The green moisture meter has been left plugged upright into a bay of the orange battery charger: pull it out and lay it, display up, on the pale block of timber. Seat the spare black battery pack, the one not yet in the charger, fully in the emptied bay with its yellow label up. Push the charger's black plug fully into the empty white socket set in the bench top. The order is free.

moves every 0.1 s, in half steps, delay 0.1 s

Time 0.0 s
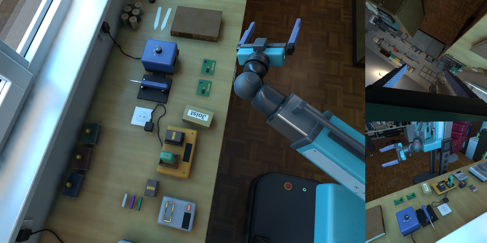C572 R568652378543519588415541533128e557640300

hold
R500504500
R500516500e500516500
R500530500e500532500
R500544500e500544500
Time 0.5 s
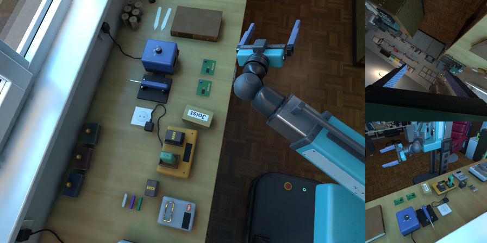C572 R568655378543519588415541533128e557641300

R500554500e500552500
R500548500e500546500
R500536500e500536500
R500536500e500536500
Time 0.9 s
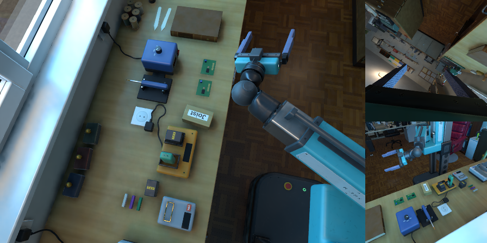C572 R568664378543518588415541533128e557651300

R500536500e500538500
R501542502e500542500
R501542502e500542500
R500542500e500542500
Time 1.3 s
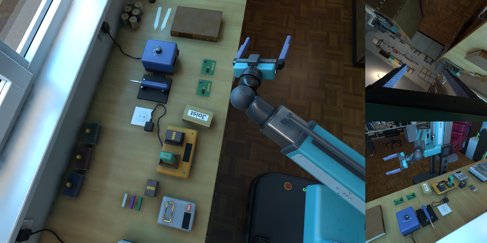C572 R568673378543519588415541533128e557659300

R500538500e500538500
R500528500e500530500
R500514500e500516500
hold
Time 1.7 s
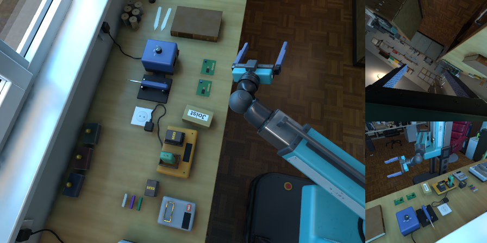C572 R568680378543519588415541533128e557667300

hold
hold
hold
hold
R490502493501500511500
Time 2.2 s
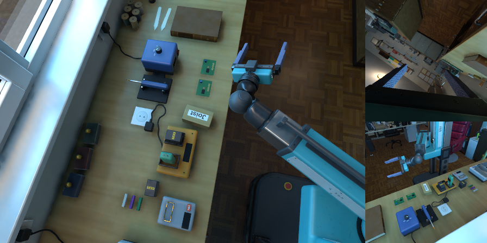C572 R568680378543519588415541533128e557667300

R482504484501502522496
R473506475501504530500
R468508473500504538493
R468508473499506540500
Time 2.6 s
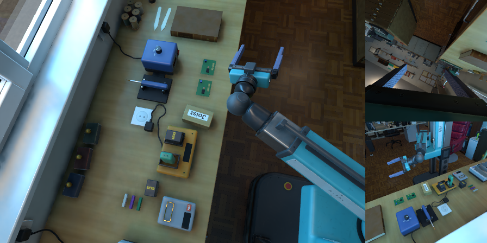C572 R564681374541525588410526535121e555665298

R468506473499506540500
R468508473498508538500
R470508474498510538495
R470506474498510538500
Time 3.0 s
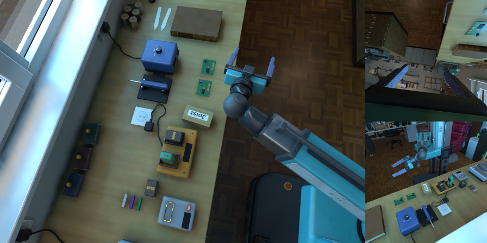C572 R557682369537537586408500539116e552659294

R470508474498510538500
R470508474498512538500
R471506476495514537495
R471506476495514536500
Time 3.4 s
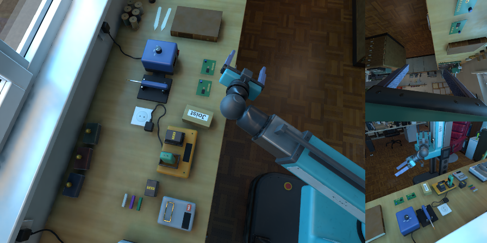C572 R551683363532547582415476547111e549654291

R471506476495514536500
R470508474493514536500
R473508475493516536495
R473506475493518536500
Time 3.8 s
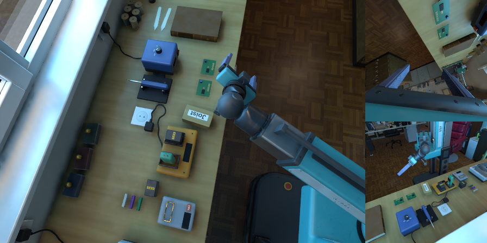C572 R545685358526558577429458557106e547649290

R473506475492518535500
R473506475491518533500
R473506475491520533496
R471506476489520534500
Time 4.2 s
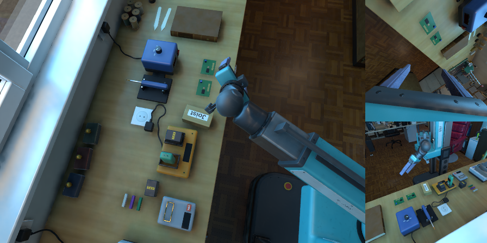C572 R539686353521568570450446567102e545644290

R473506475488522532497
R473508475488522530500
R472506473488522530500
R472506473488524530500
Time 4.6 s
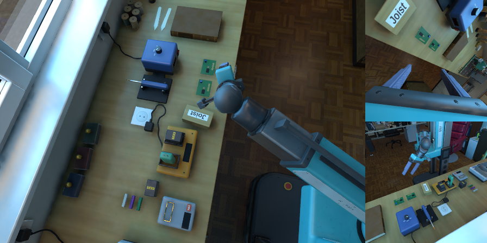C572 R533688348514577562474443578099e543640291

R473506475487524528495
R473506475484524527500
R473506475484526527500
R472504473483526525500
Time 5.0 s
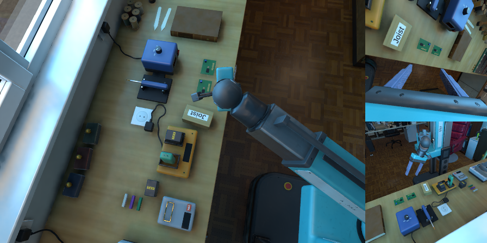C572 R528689342508585551500448586094e542636292

R472504473482526524495
R472506473482526524500
R472506473482528524500
R472504473482528524500
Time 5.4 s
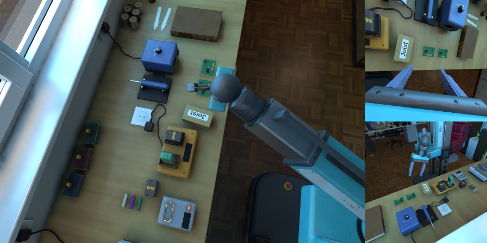C572 R522690337501592540525461589089e541633295

R470504474482526524496
R469504472482526524500
R469504472482526524497
R469504472482528524500
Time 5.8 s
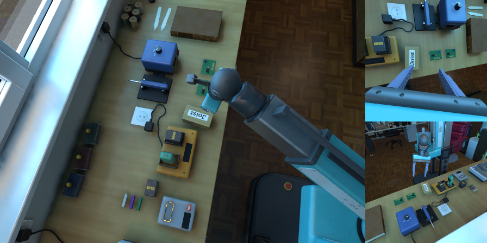C572 R515691331492595529548478585082e540631297

R470504474482528524500
R469504472481528522500
R471504471479526521500
R471504471477526517500
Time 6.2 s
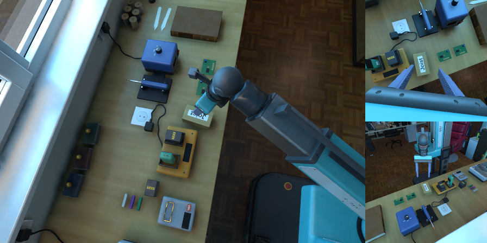C572 R509691325481596519566498575082e541631297

R472502473474528516500
R471502471473528513500
R471504471472526511500
R470504470471526509500
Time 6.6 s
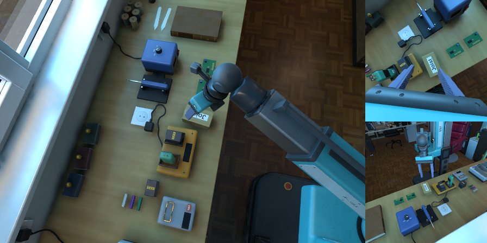C572 R503692319473596506579518559082e541631300

R470504470471526509500
R470502470472526506500
R472502469470526503500
R472502469468522497500
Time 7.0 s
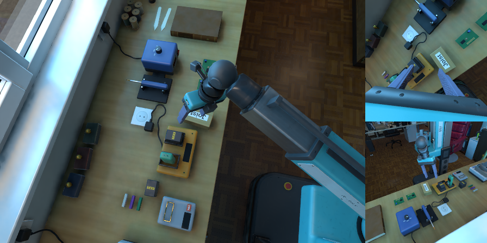C572 R497693313468595492587532538082e539633303

R475504470466520494500
R475504470465518492500
R477504469466518489500
R477502469467516487500
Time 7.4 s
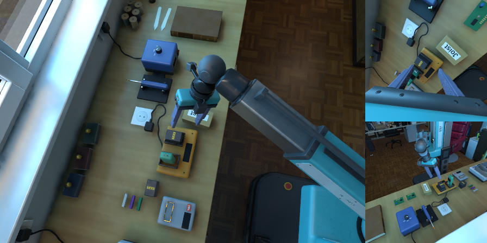C572 R492694306470592474592535516082e533635309

R476502467466514485500
R475502465466514483500
R475504465465512481500
R472504464467512480500
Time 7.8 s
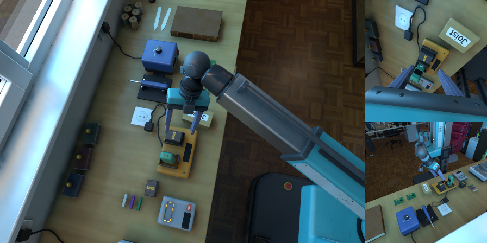C572 R487694300477587455597525498082e523638315

R470506463469514481500
R469506462469516481500
R471508461469516481500
R476512467475512483500
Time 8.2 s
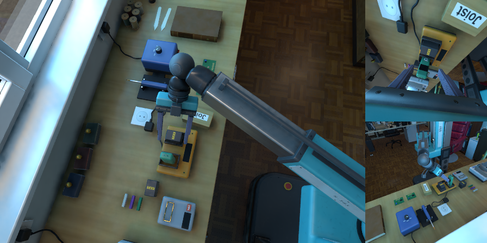C572 R480695292483577439598509484082e513644320

R482510475482508489500
R491506486490504493500
R497502495
hold
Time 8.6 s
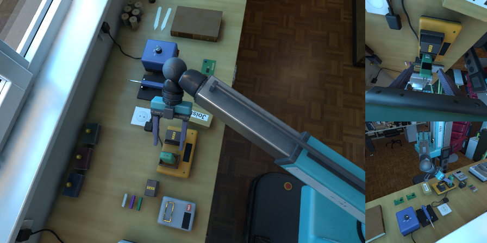C572 R477697287485571431598499479082e508650321

hold
hold
R497514488496502502493
R495528476495502503489
R496538469495500503500
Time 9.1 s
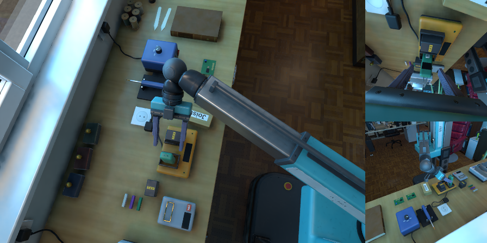C572 R477698286485570431598500478082e508651321

R495538469496500502491
R495536471496500502500
R495530476496500502500
R498520486
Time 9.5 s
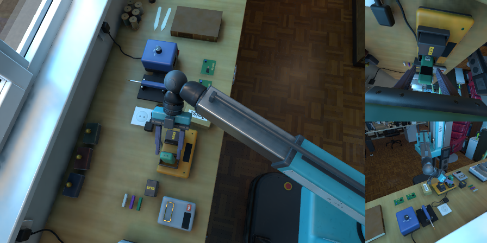C572 R476706280484568428598501478067e508660316

hold
hold
R500498500500500500466
hold
hold
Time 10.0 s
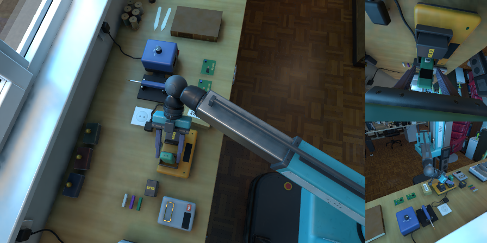C572 R475708278483567428598501478067e508662315

hold
hold
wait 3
R500490500
R500478500
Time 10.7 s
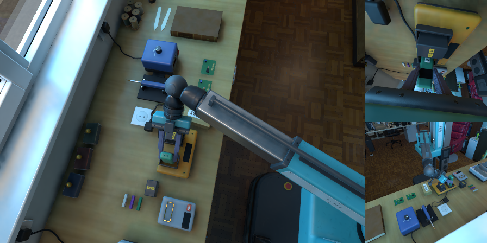C572 R475708278483567428598501478044e508662315

R502472499
R502470499
R500462500
R501454502
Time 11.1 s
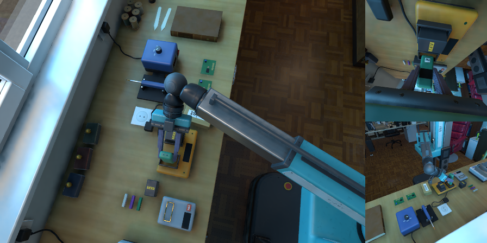C572 R476703278483567428598501478044e508658314

R501450502
R500456500
R500472500498500501500
hold
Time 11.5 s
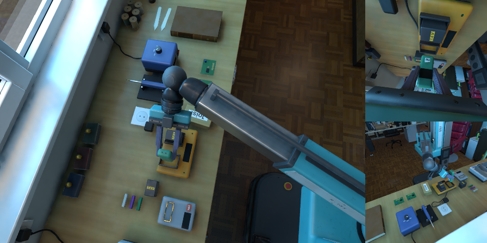C572 R476694278483567428598501478044e508650315

hold
R500500500
hold
R501494502504500503500
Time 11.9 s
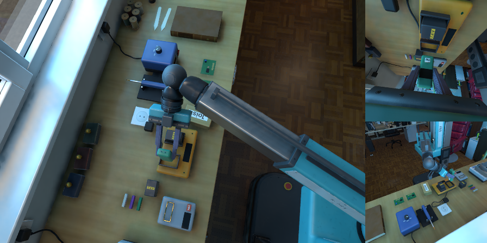C572 R476693278483567427598501478044e508649315

R502484508508498512500
R507476515515496522500
R512476525520496528500
R517480532523496531500
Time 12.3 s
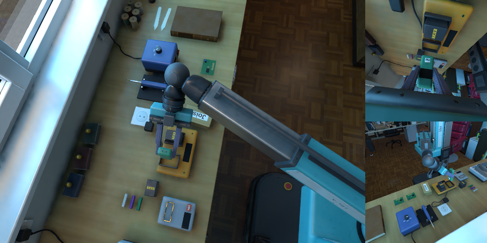C572 R476690280479569431597510480044e511645314

R521488536525496530500
R521492536527494529500
R521498536528492527500
R521500536528492527500
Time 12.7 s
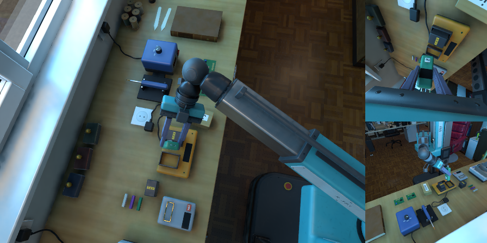C572 R480687287465574443593534487044e524640312

R520502537530492526500
R521504536531490523500
R521504535532490521500
R521506535532490521500
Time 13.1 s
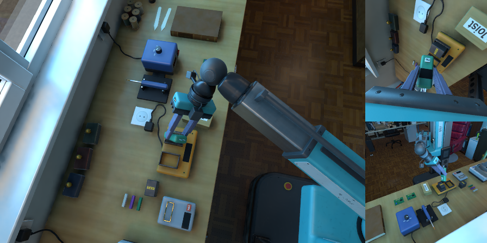C572 R484688294454578457586552502044e535639309

R521506535532488521500
R521508535533488518500
R518510534534488517500
R520510533535488514500
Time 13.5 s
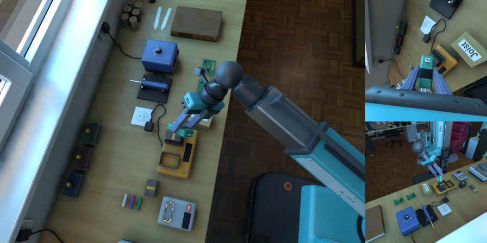C572 R488689301446579471577561522044e545639306

R520512533535486513500
R520512533536486512500
R520514533536486510500
R521514532536486507500
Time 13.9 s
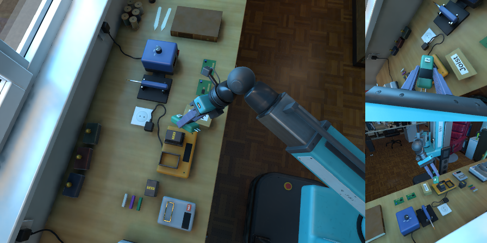C572 R492692308440579486567559544044e553642302

R521516532536484507500
R521516530536484505500
R521518530537484503500
R521520530537484503500
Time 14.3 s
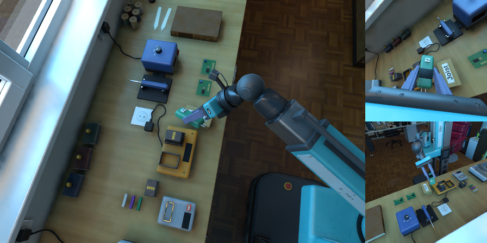C572 R497695315437578499558548566044e559646299

R521524530536484501500
R520528528535484499500
R517532527536484497500
R515536524535482495500
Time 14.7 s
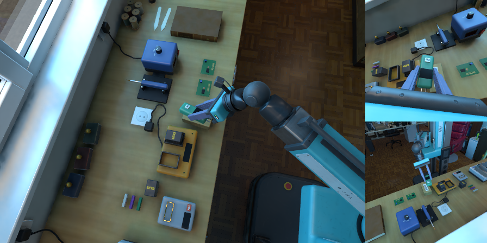C572 R501700321436576511549529582044e564651296

R514540520534482493500
R511542515530482493500
R506542508521486493500
R504532503513492494500
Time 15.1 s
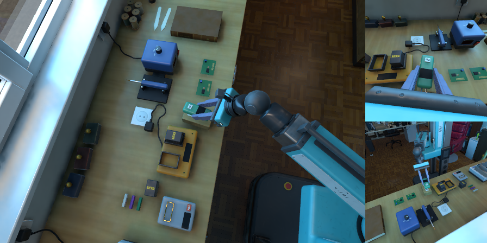C572 R503709325437575521538506592044e566659293

R502516499505496497500
R500502500
hold
hold
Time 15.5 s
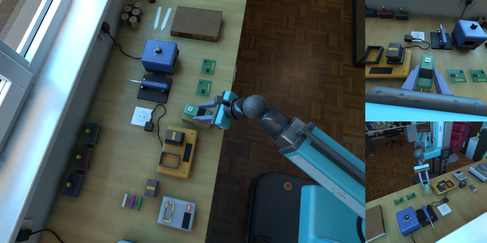C572 R504713325438575523534500594044e566662293

R500512500
R499524503
R499526503
R498518501
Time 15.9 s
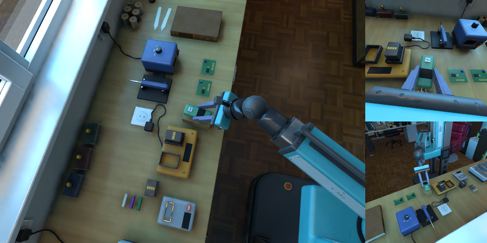C572 R504715326438575523534500594044e566664293

R500508500
hold
hold
R502504499499500498525
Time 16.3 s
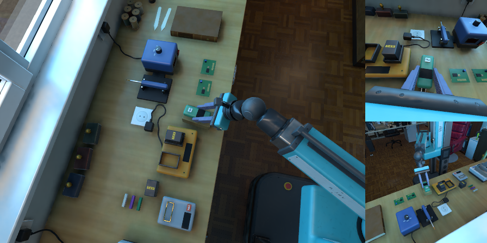C572 R503718326437574523535500594044e566666293

hold
hold
R500504500
hold
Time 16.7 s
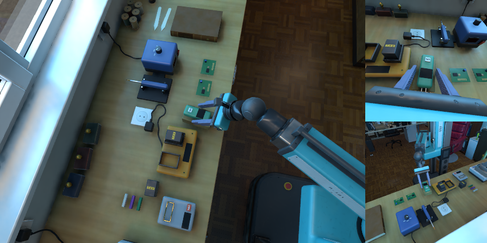C572 R503718326437574523535500594069e566666293

hold
hold
hold
R503472496500498500500
R504446489
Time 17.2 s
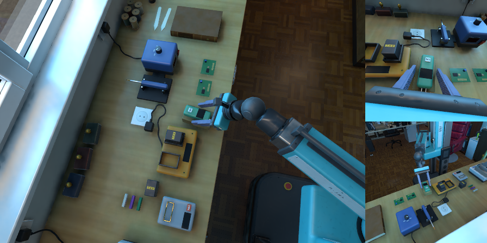C572 R503718326438575523535500594069e565666293

R495430465501496502500
R478432439501496502504
R465442419501494502500
R457456412501494502505
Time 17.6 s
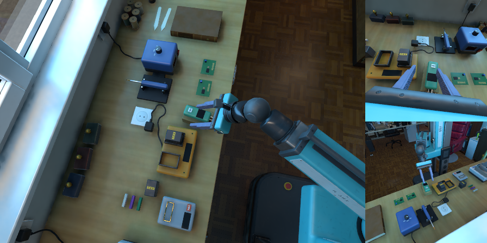C572 R501704317437574522532500595069e565657288

R449472409499494503500
R444482409499494503507
R444488407501494502500
R446492404501492502500
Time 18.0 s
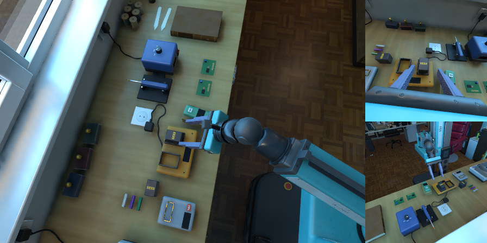C572 R490699298435573519528500596076e558652274

R448498403500492504500
R451504404500492504500
R454512402499492503500
R456518401499494503500
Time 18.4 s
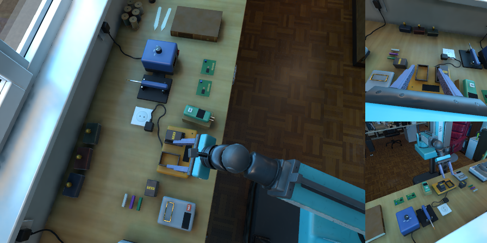C572 R480699278433572516523500597076e551652259

R453524405499494503500
R450530411501494502500
R453536427501494502500
R463540444
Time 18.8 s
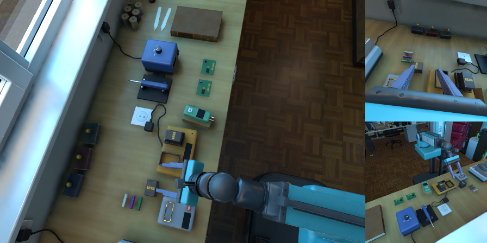C572 R470704259431571514520500598076e543656245

R474540463499496503500
R482536480
R491524491
hold
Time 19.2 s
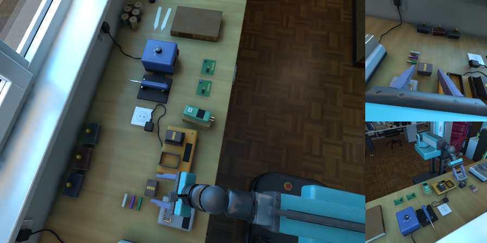C572 R464712252430570513518500598076e538663239

R500500500
hold
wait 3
R501498502
hold
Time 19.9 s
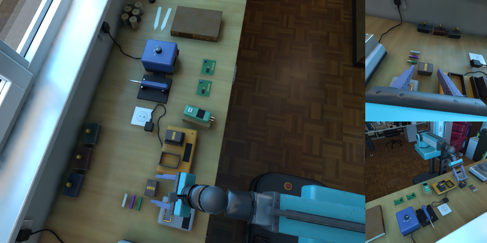C572 R464712252430570512518500598076e538664239

hold
hold
R490514502
R481526502
R477532502
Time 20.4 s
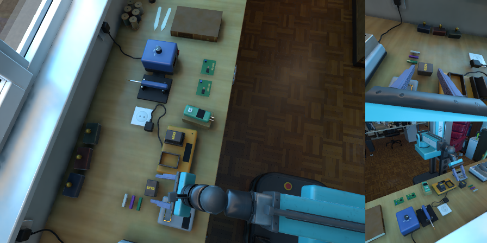C572 R464713252430570512518500598076e537665239

R478530501
R479526503
R480524505
R482524504
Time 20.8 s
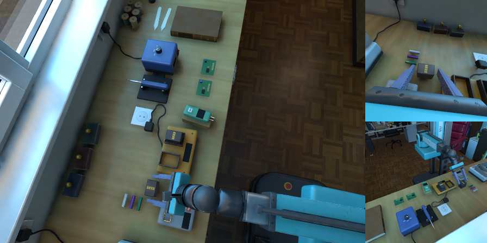C572 R459719252430570512518500598076e533670239

R484522503
R490512502
hold
hold
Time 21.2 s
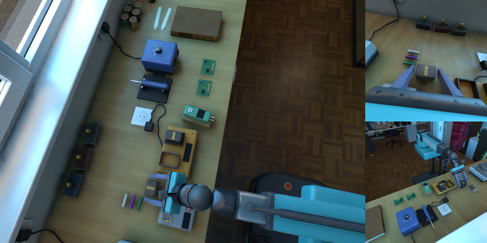C572 R456724253430570512518500598076e529673240

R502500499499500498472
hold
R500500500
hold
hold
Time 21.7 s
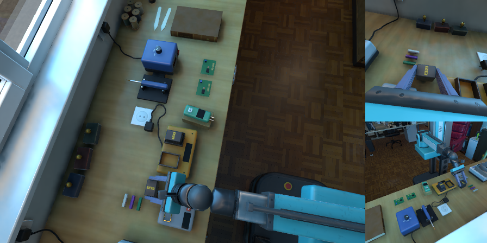C572 R456724253431571512518500598059e529673240

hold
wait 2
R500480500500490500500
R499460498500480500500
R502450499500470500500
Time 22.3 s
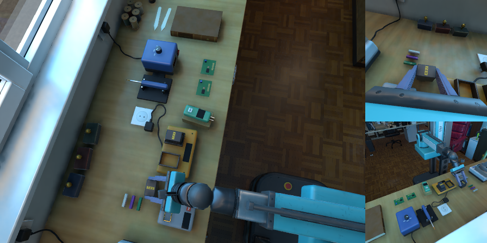C572 R456721253430571509513500599059e529672241

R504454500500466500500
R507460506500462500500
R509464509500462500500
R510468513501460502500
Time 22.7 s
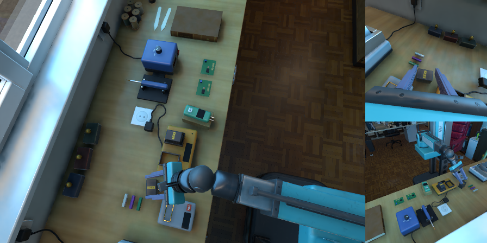C572 R457712253430571492489500599060e530664251

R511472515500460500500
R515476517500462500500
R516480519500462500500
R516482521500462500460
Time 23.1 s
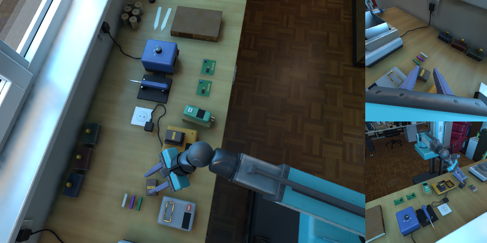C572 R460707256435571473462500592048e528659264

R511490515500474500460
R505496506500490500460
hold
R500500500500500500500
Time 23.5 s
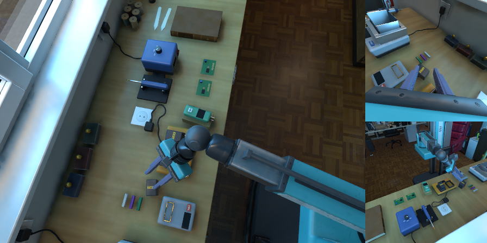C572 R461705259440571464448500586040e526657274

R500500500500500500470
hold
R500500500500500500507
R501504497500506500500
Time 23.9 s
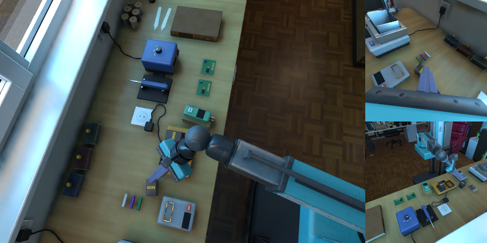C572 R462705259440571464448500586000e526657274

R503508492500516500532
R508512488500526500500
R508516485500530500540
R507518486500534500540
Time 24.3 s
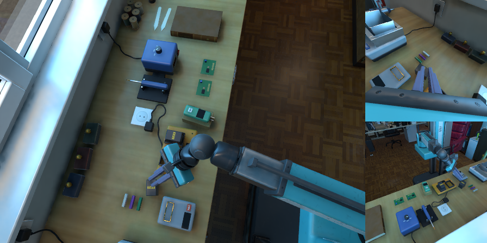C572 R462707257435571472460500592023e530659269

R508518488500534500538
R508516488500534500500
R508516488500534500500
R504516489500528500500
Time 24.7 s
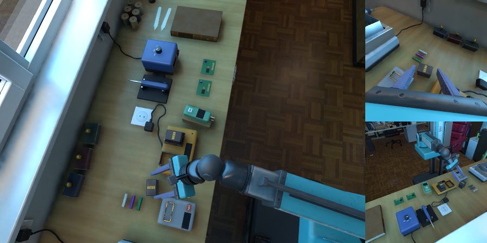C572 R464710254431571488483500599072e536662257

R503516492500522500500
R501510497500512500500
hold
hold
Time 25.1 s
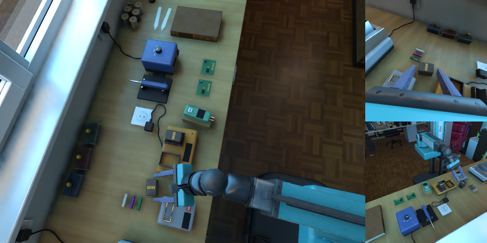C572 R464713253429571497496500600072e538664248

R491512500
R482524500
R478530499
R479528499
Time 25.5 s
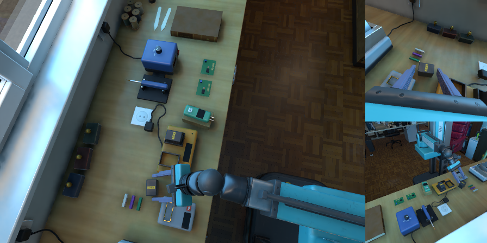C572 R462716253430571497496500600072e536666248

R479524499
R482524500
R482524500
R485520500
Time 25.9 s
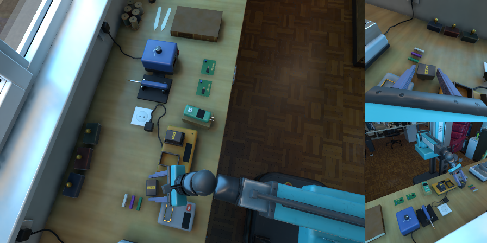C572 R458722253430571497496500600072e532671249

R491512500
hold
R500500500
R500500500500500500476
hold
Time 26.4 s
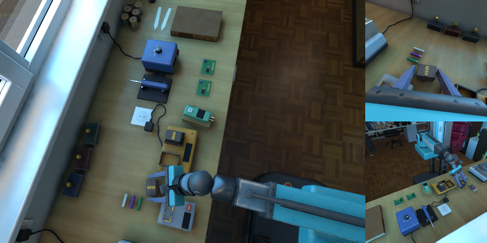C572 R456724253430571497496500600072e530673249

hold
hold
hold
hold
hold
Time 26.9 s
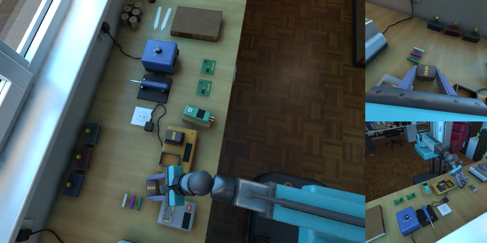C572 R456724252429571497496500600059e530673249

hold
R500478500500492500500
R502458499500484500500
R504448503500474500500
R506450504500466500500
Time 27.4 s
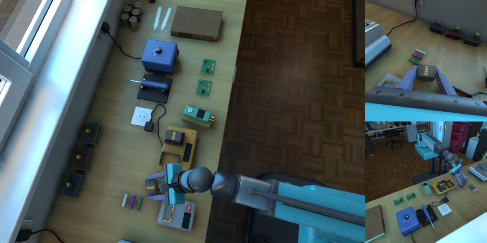C572 R456719252430571492488500599059e530670251

R509454509498462501500
R512458512498464501500
R514462516501464502500
R515468517501464502500
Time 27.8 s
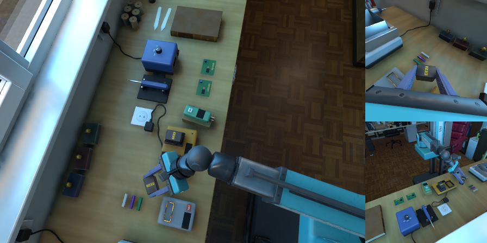C572 R458710254434571474463500593059e528662262

R516474521500462500500
R517476523500462500500
R521478526500464500500
R522482527500464500500
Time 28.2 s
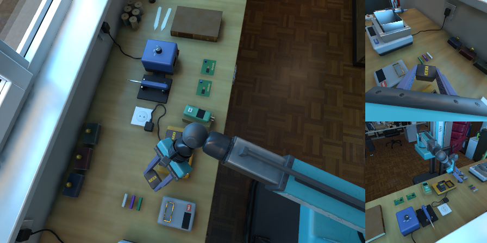C572 R462704259444571457440500580059e524657276

R522484529500464500500
R522488529500464500500
R523490531500464500500
R524494533500462500500
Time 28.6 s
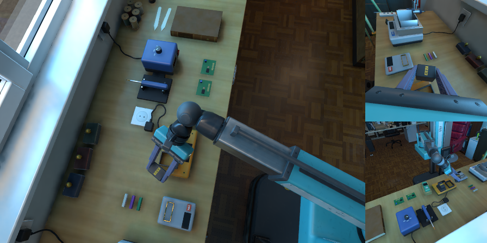C572 R467701264456571444421500561059e520654290

R526498537499462498500
R526502537499464498500
R525510535500466500500
R524520533500468500500
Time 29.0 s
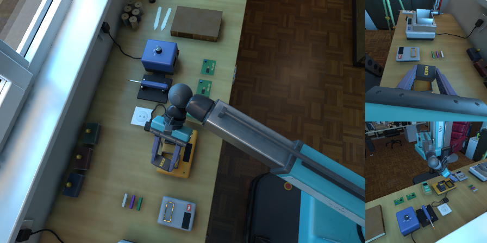C572 R472701272473571435408500538059e513654303

R517528523500474500500
R510532513500480500500
R507520506
R504508503
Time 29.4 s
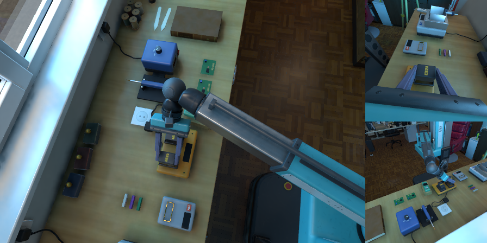C572 R475707276485570431402500522059e507659311

hold
hold
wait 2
R498508501
R498518501502500499500
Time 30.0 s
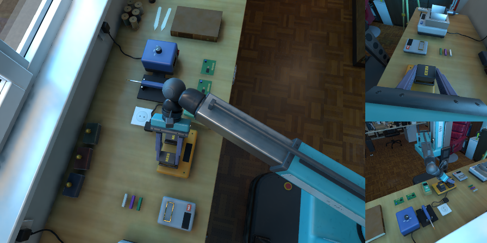C572 R475707276485571431402500522059e507659311

R498524501
R500524500
R500530500
R498538501504500498500
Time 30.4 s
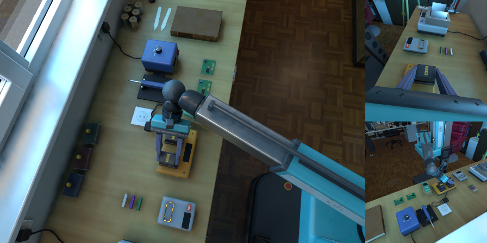C572 R475710276485571431402500522059e507662311

R498544501
R498546501
R500536500
R500530500
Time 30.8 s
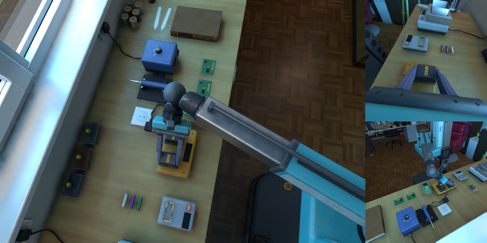C572 R475714276485571431402500521059e506665311

R500518500
R500508500502500499500
R500504500
hold
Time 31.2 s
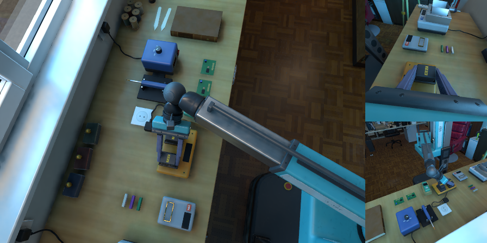C572 R475714276485571431402500521059e507665311

hold
R500504500502500499525
hold
hold
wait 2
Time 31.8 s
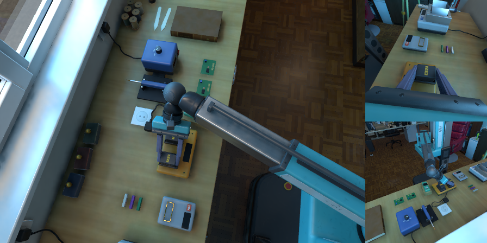C572 R475714276485571431402500521065e507665311

hold
hold
hold
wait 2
R501480506508500498500
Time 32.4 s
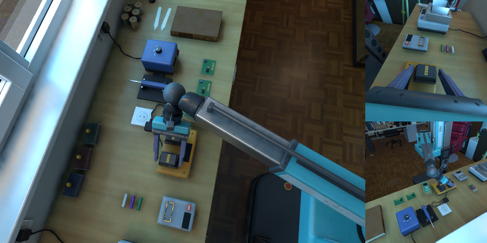C572 R475714276485571431402500521084e507665311

R501462513518500496497
R500452518528500494500
R498454519534500493500
R493456523538498491500
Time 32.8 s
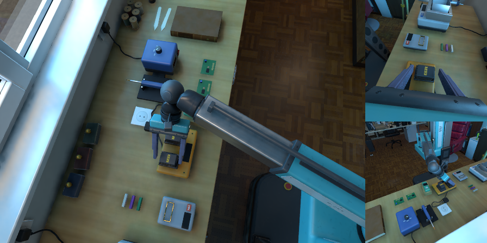C572 R475708278487579440402500521084e506655307

R489460523540498492497
R481466525540500492500
R477472526540500492500
R473478528538500491500
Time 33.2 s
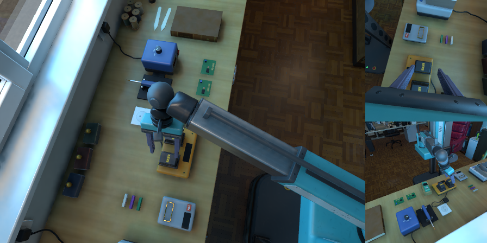C572 R473700283492593464402500521078e500639297

R469486528539498493496
R464494528540498492500
R464502528540498492500
R464508528540500492500
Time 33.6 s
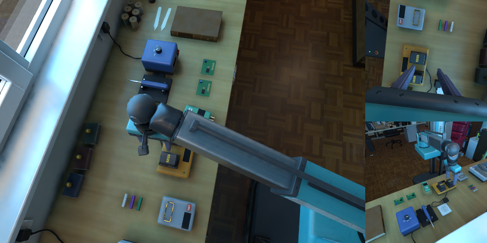C572 R467697289498600491402500520074e490632285

R467512529539500493500
R469514528539500493500
R469518528540500492497
R471522527540498492500
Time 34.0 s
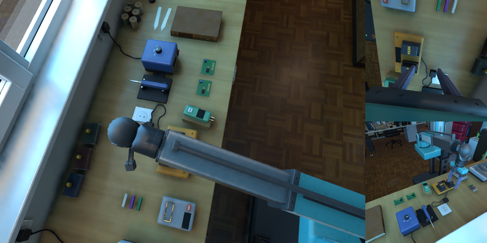C572 R460699295504598519402500519074e480635274

R473526528540498492500
R476526529540500492500
R481530531540500492500
R484534532539498493500
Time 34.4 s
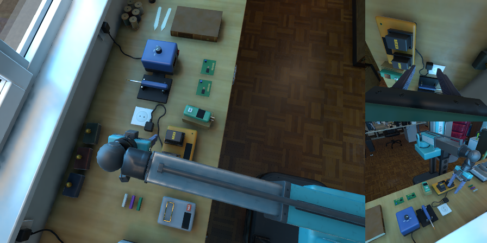C572 R454704300510588546402501519071e471645262

R488536532538498491500
R493532528532500494500
R498526523524500495500
R501514513
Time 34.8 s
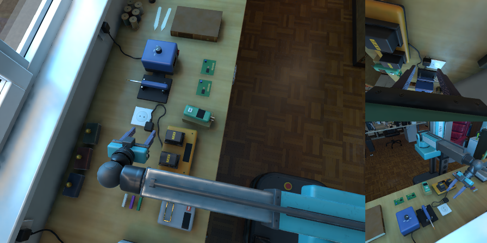C572 R451711307514572568402501519071e466661255

R502506504
R500500500500500500500
R500500500
hold
hold
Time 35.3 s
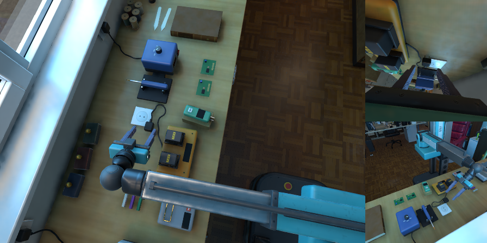C572 R451713308514568572402501519071e466665254

hold
R502502499
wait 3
R501512513500500500496
R505528524500500500491
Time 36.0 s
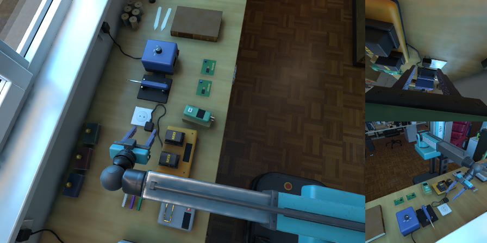C572 R452713308514568571402501519071e466666254

R505536531
R505536531500500500487
R507534530
R506530526
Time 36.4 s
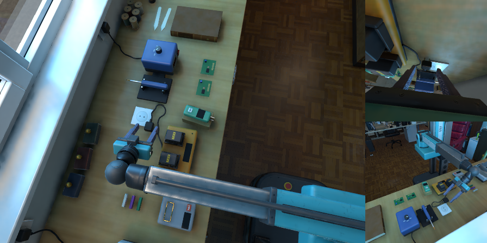C572 R453720313514568571402501519059e467671258

R502518514
hold
hold
R500500500500500500466
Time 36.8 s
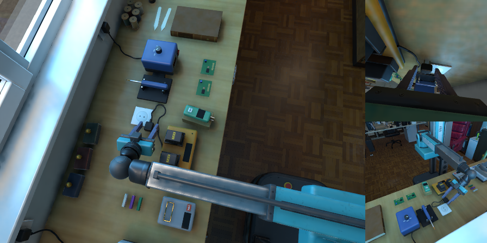C572 R453724317514568571402501519058e467675261

hold
hold
hold
hold
hold
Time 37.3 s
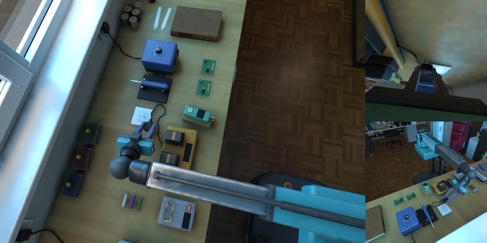C572 R453724317514568572402501519035e467675261

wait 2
R493480514503502501500
R480462529504502500500
R466460549509502500500
R456476562511502499500
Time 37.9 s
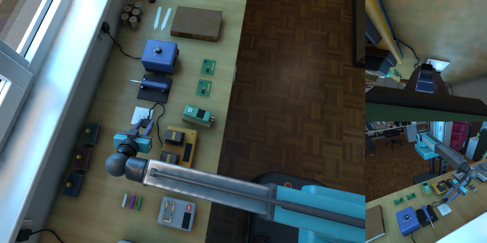C572 R451719320515567573402501520035e465672263

R462498555509502500500
R473512537506500499500
R488510517
R496504506
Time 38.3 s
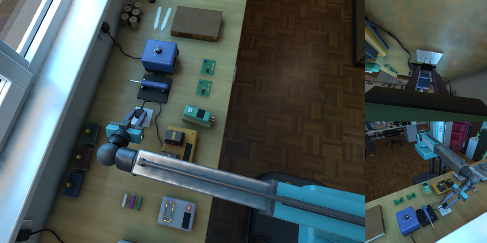C572 R444719330517563576402500521035e457674270

hold
hold
hold
R500510500
R501518502501500502500
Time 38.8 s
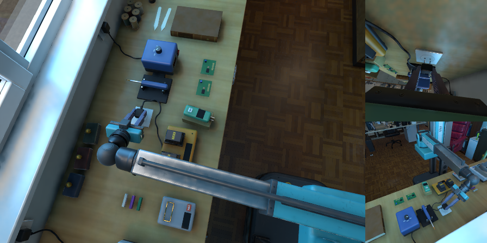C572 R444719330516563576402500521035e456674271

R501524502
R501524502
R499528498
R499532498496500500500
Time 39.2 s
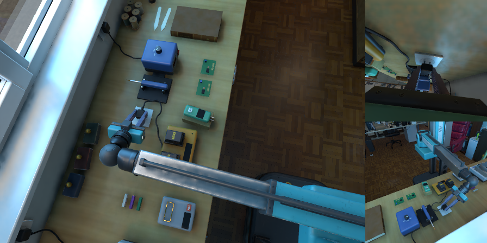C572 R444723331516562577402499521035e457678271

R499536498
R499540498
R499540498
R500528500
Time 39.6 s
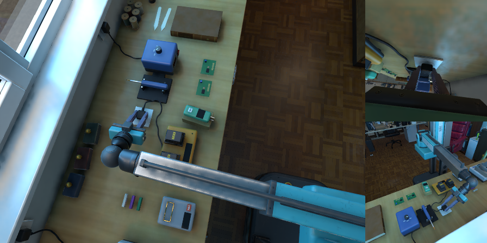C572 R444726331516562577402499521035e456682271

R500514500
R500498500494498501500
R500494500
hold
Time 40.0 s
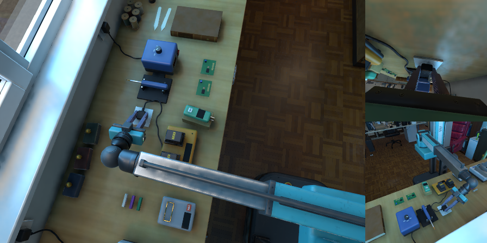C572 R444726331517562577402500521035e456681270

hold
R500494500498500501525
hold
hold
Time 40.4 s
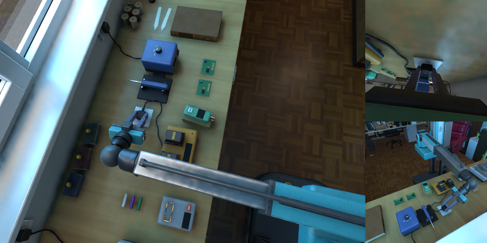C572 R444726331517562576402500521035e456681271

hold
hold
hold
hold
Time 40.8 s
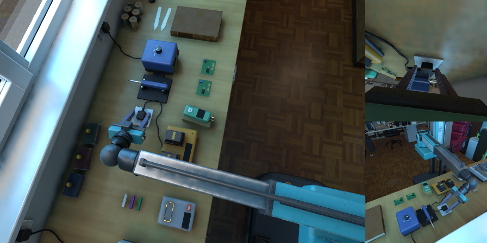C572 R444725331516563576402500521060e456680271

hold
R499476494
R497448488500500500511
R496422478
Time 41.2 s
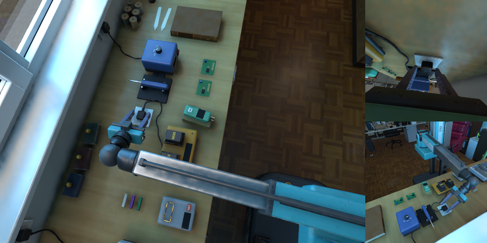C572 R444722330516563576402500521060e456678271

R495414469500500500524
R493408461
R492410460500500500524
R494426468
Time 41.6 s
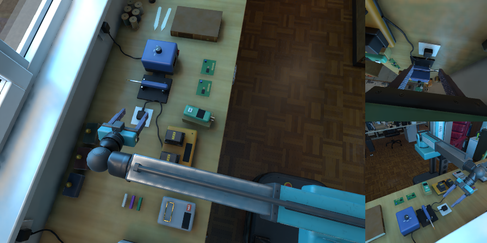C572 R442704323516563576402500521090e456663265

R494446478
R497472488
hold
hold
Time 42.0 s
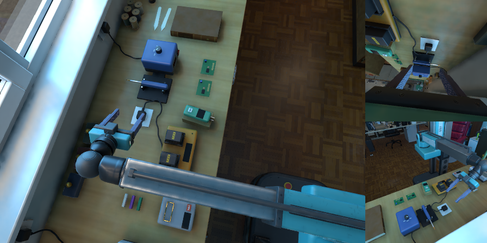C572 R441694319516563576402500521090e454652261

hold
hold
hold
hold
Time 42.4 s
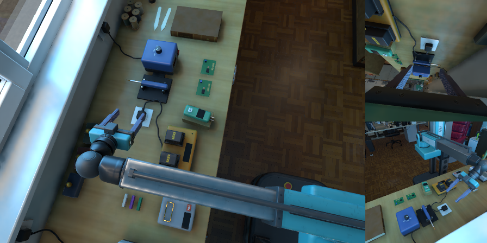C572 R441694319516563576402500521090e454652261

hold
hold
hold
hold
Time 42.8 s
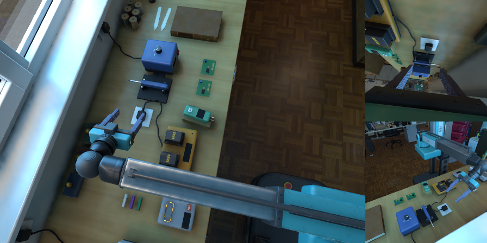C572 R441695319516563576402500521090e454652261

done
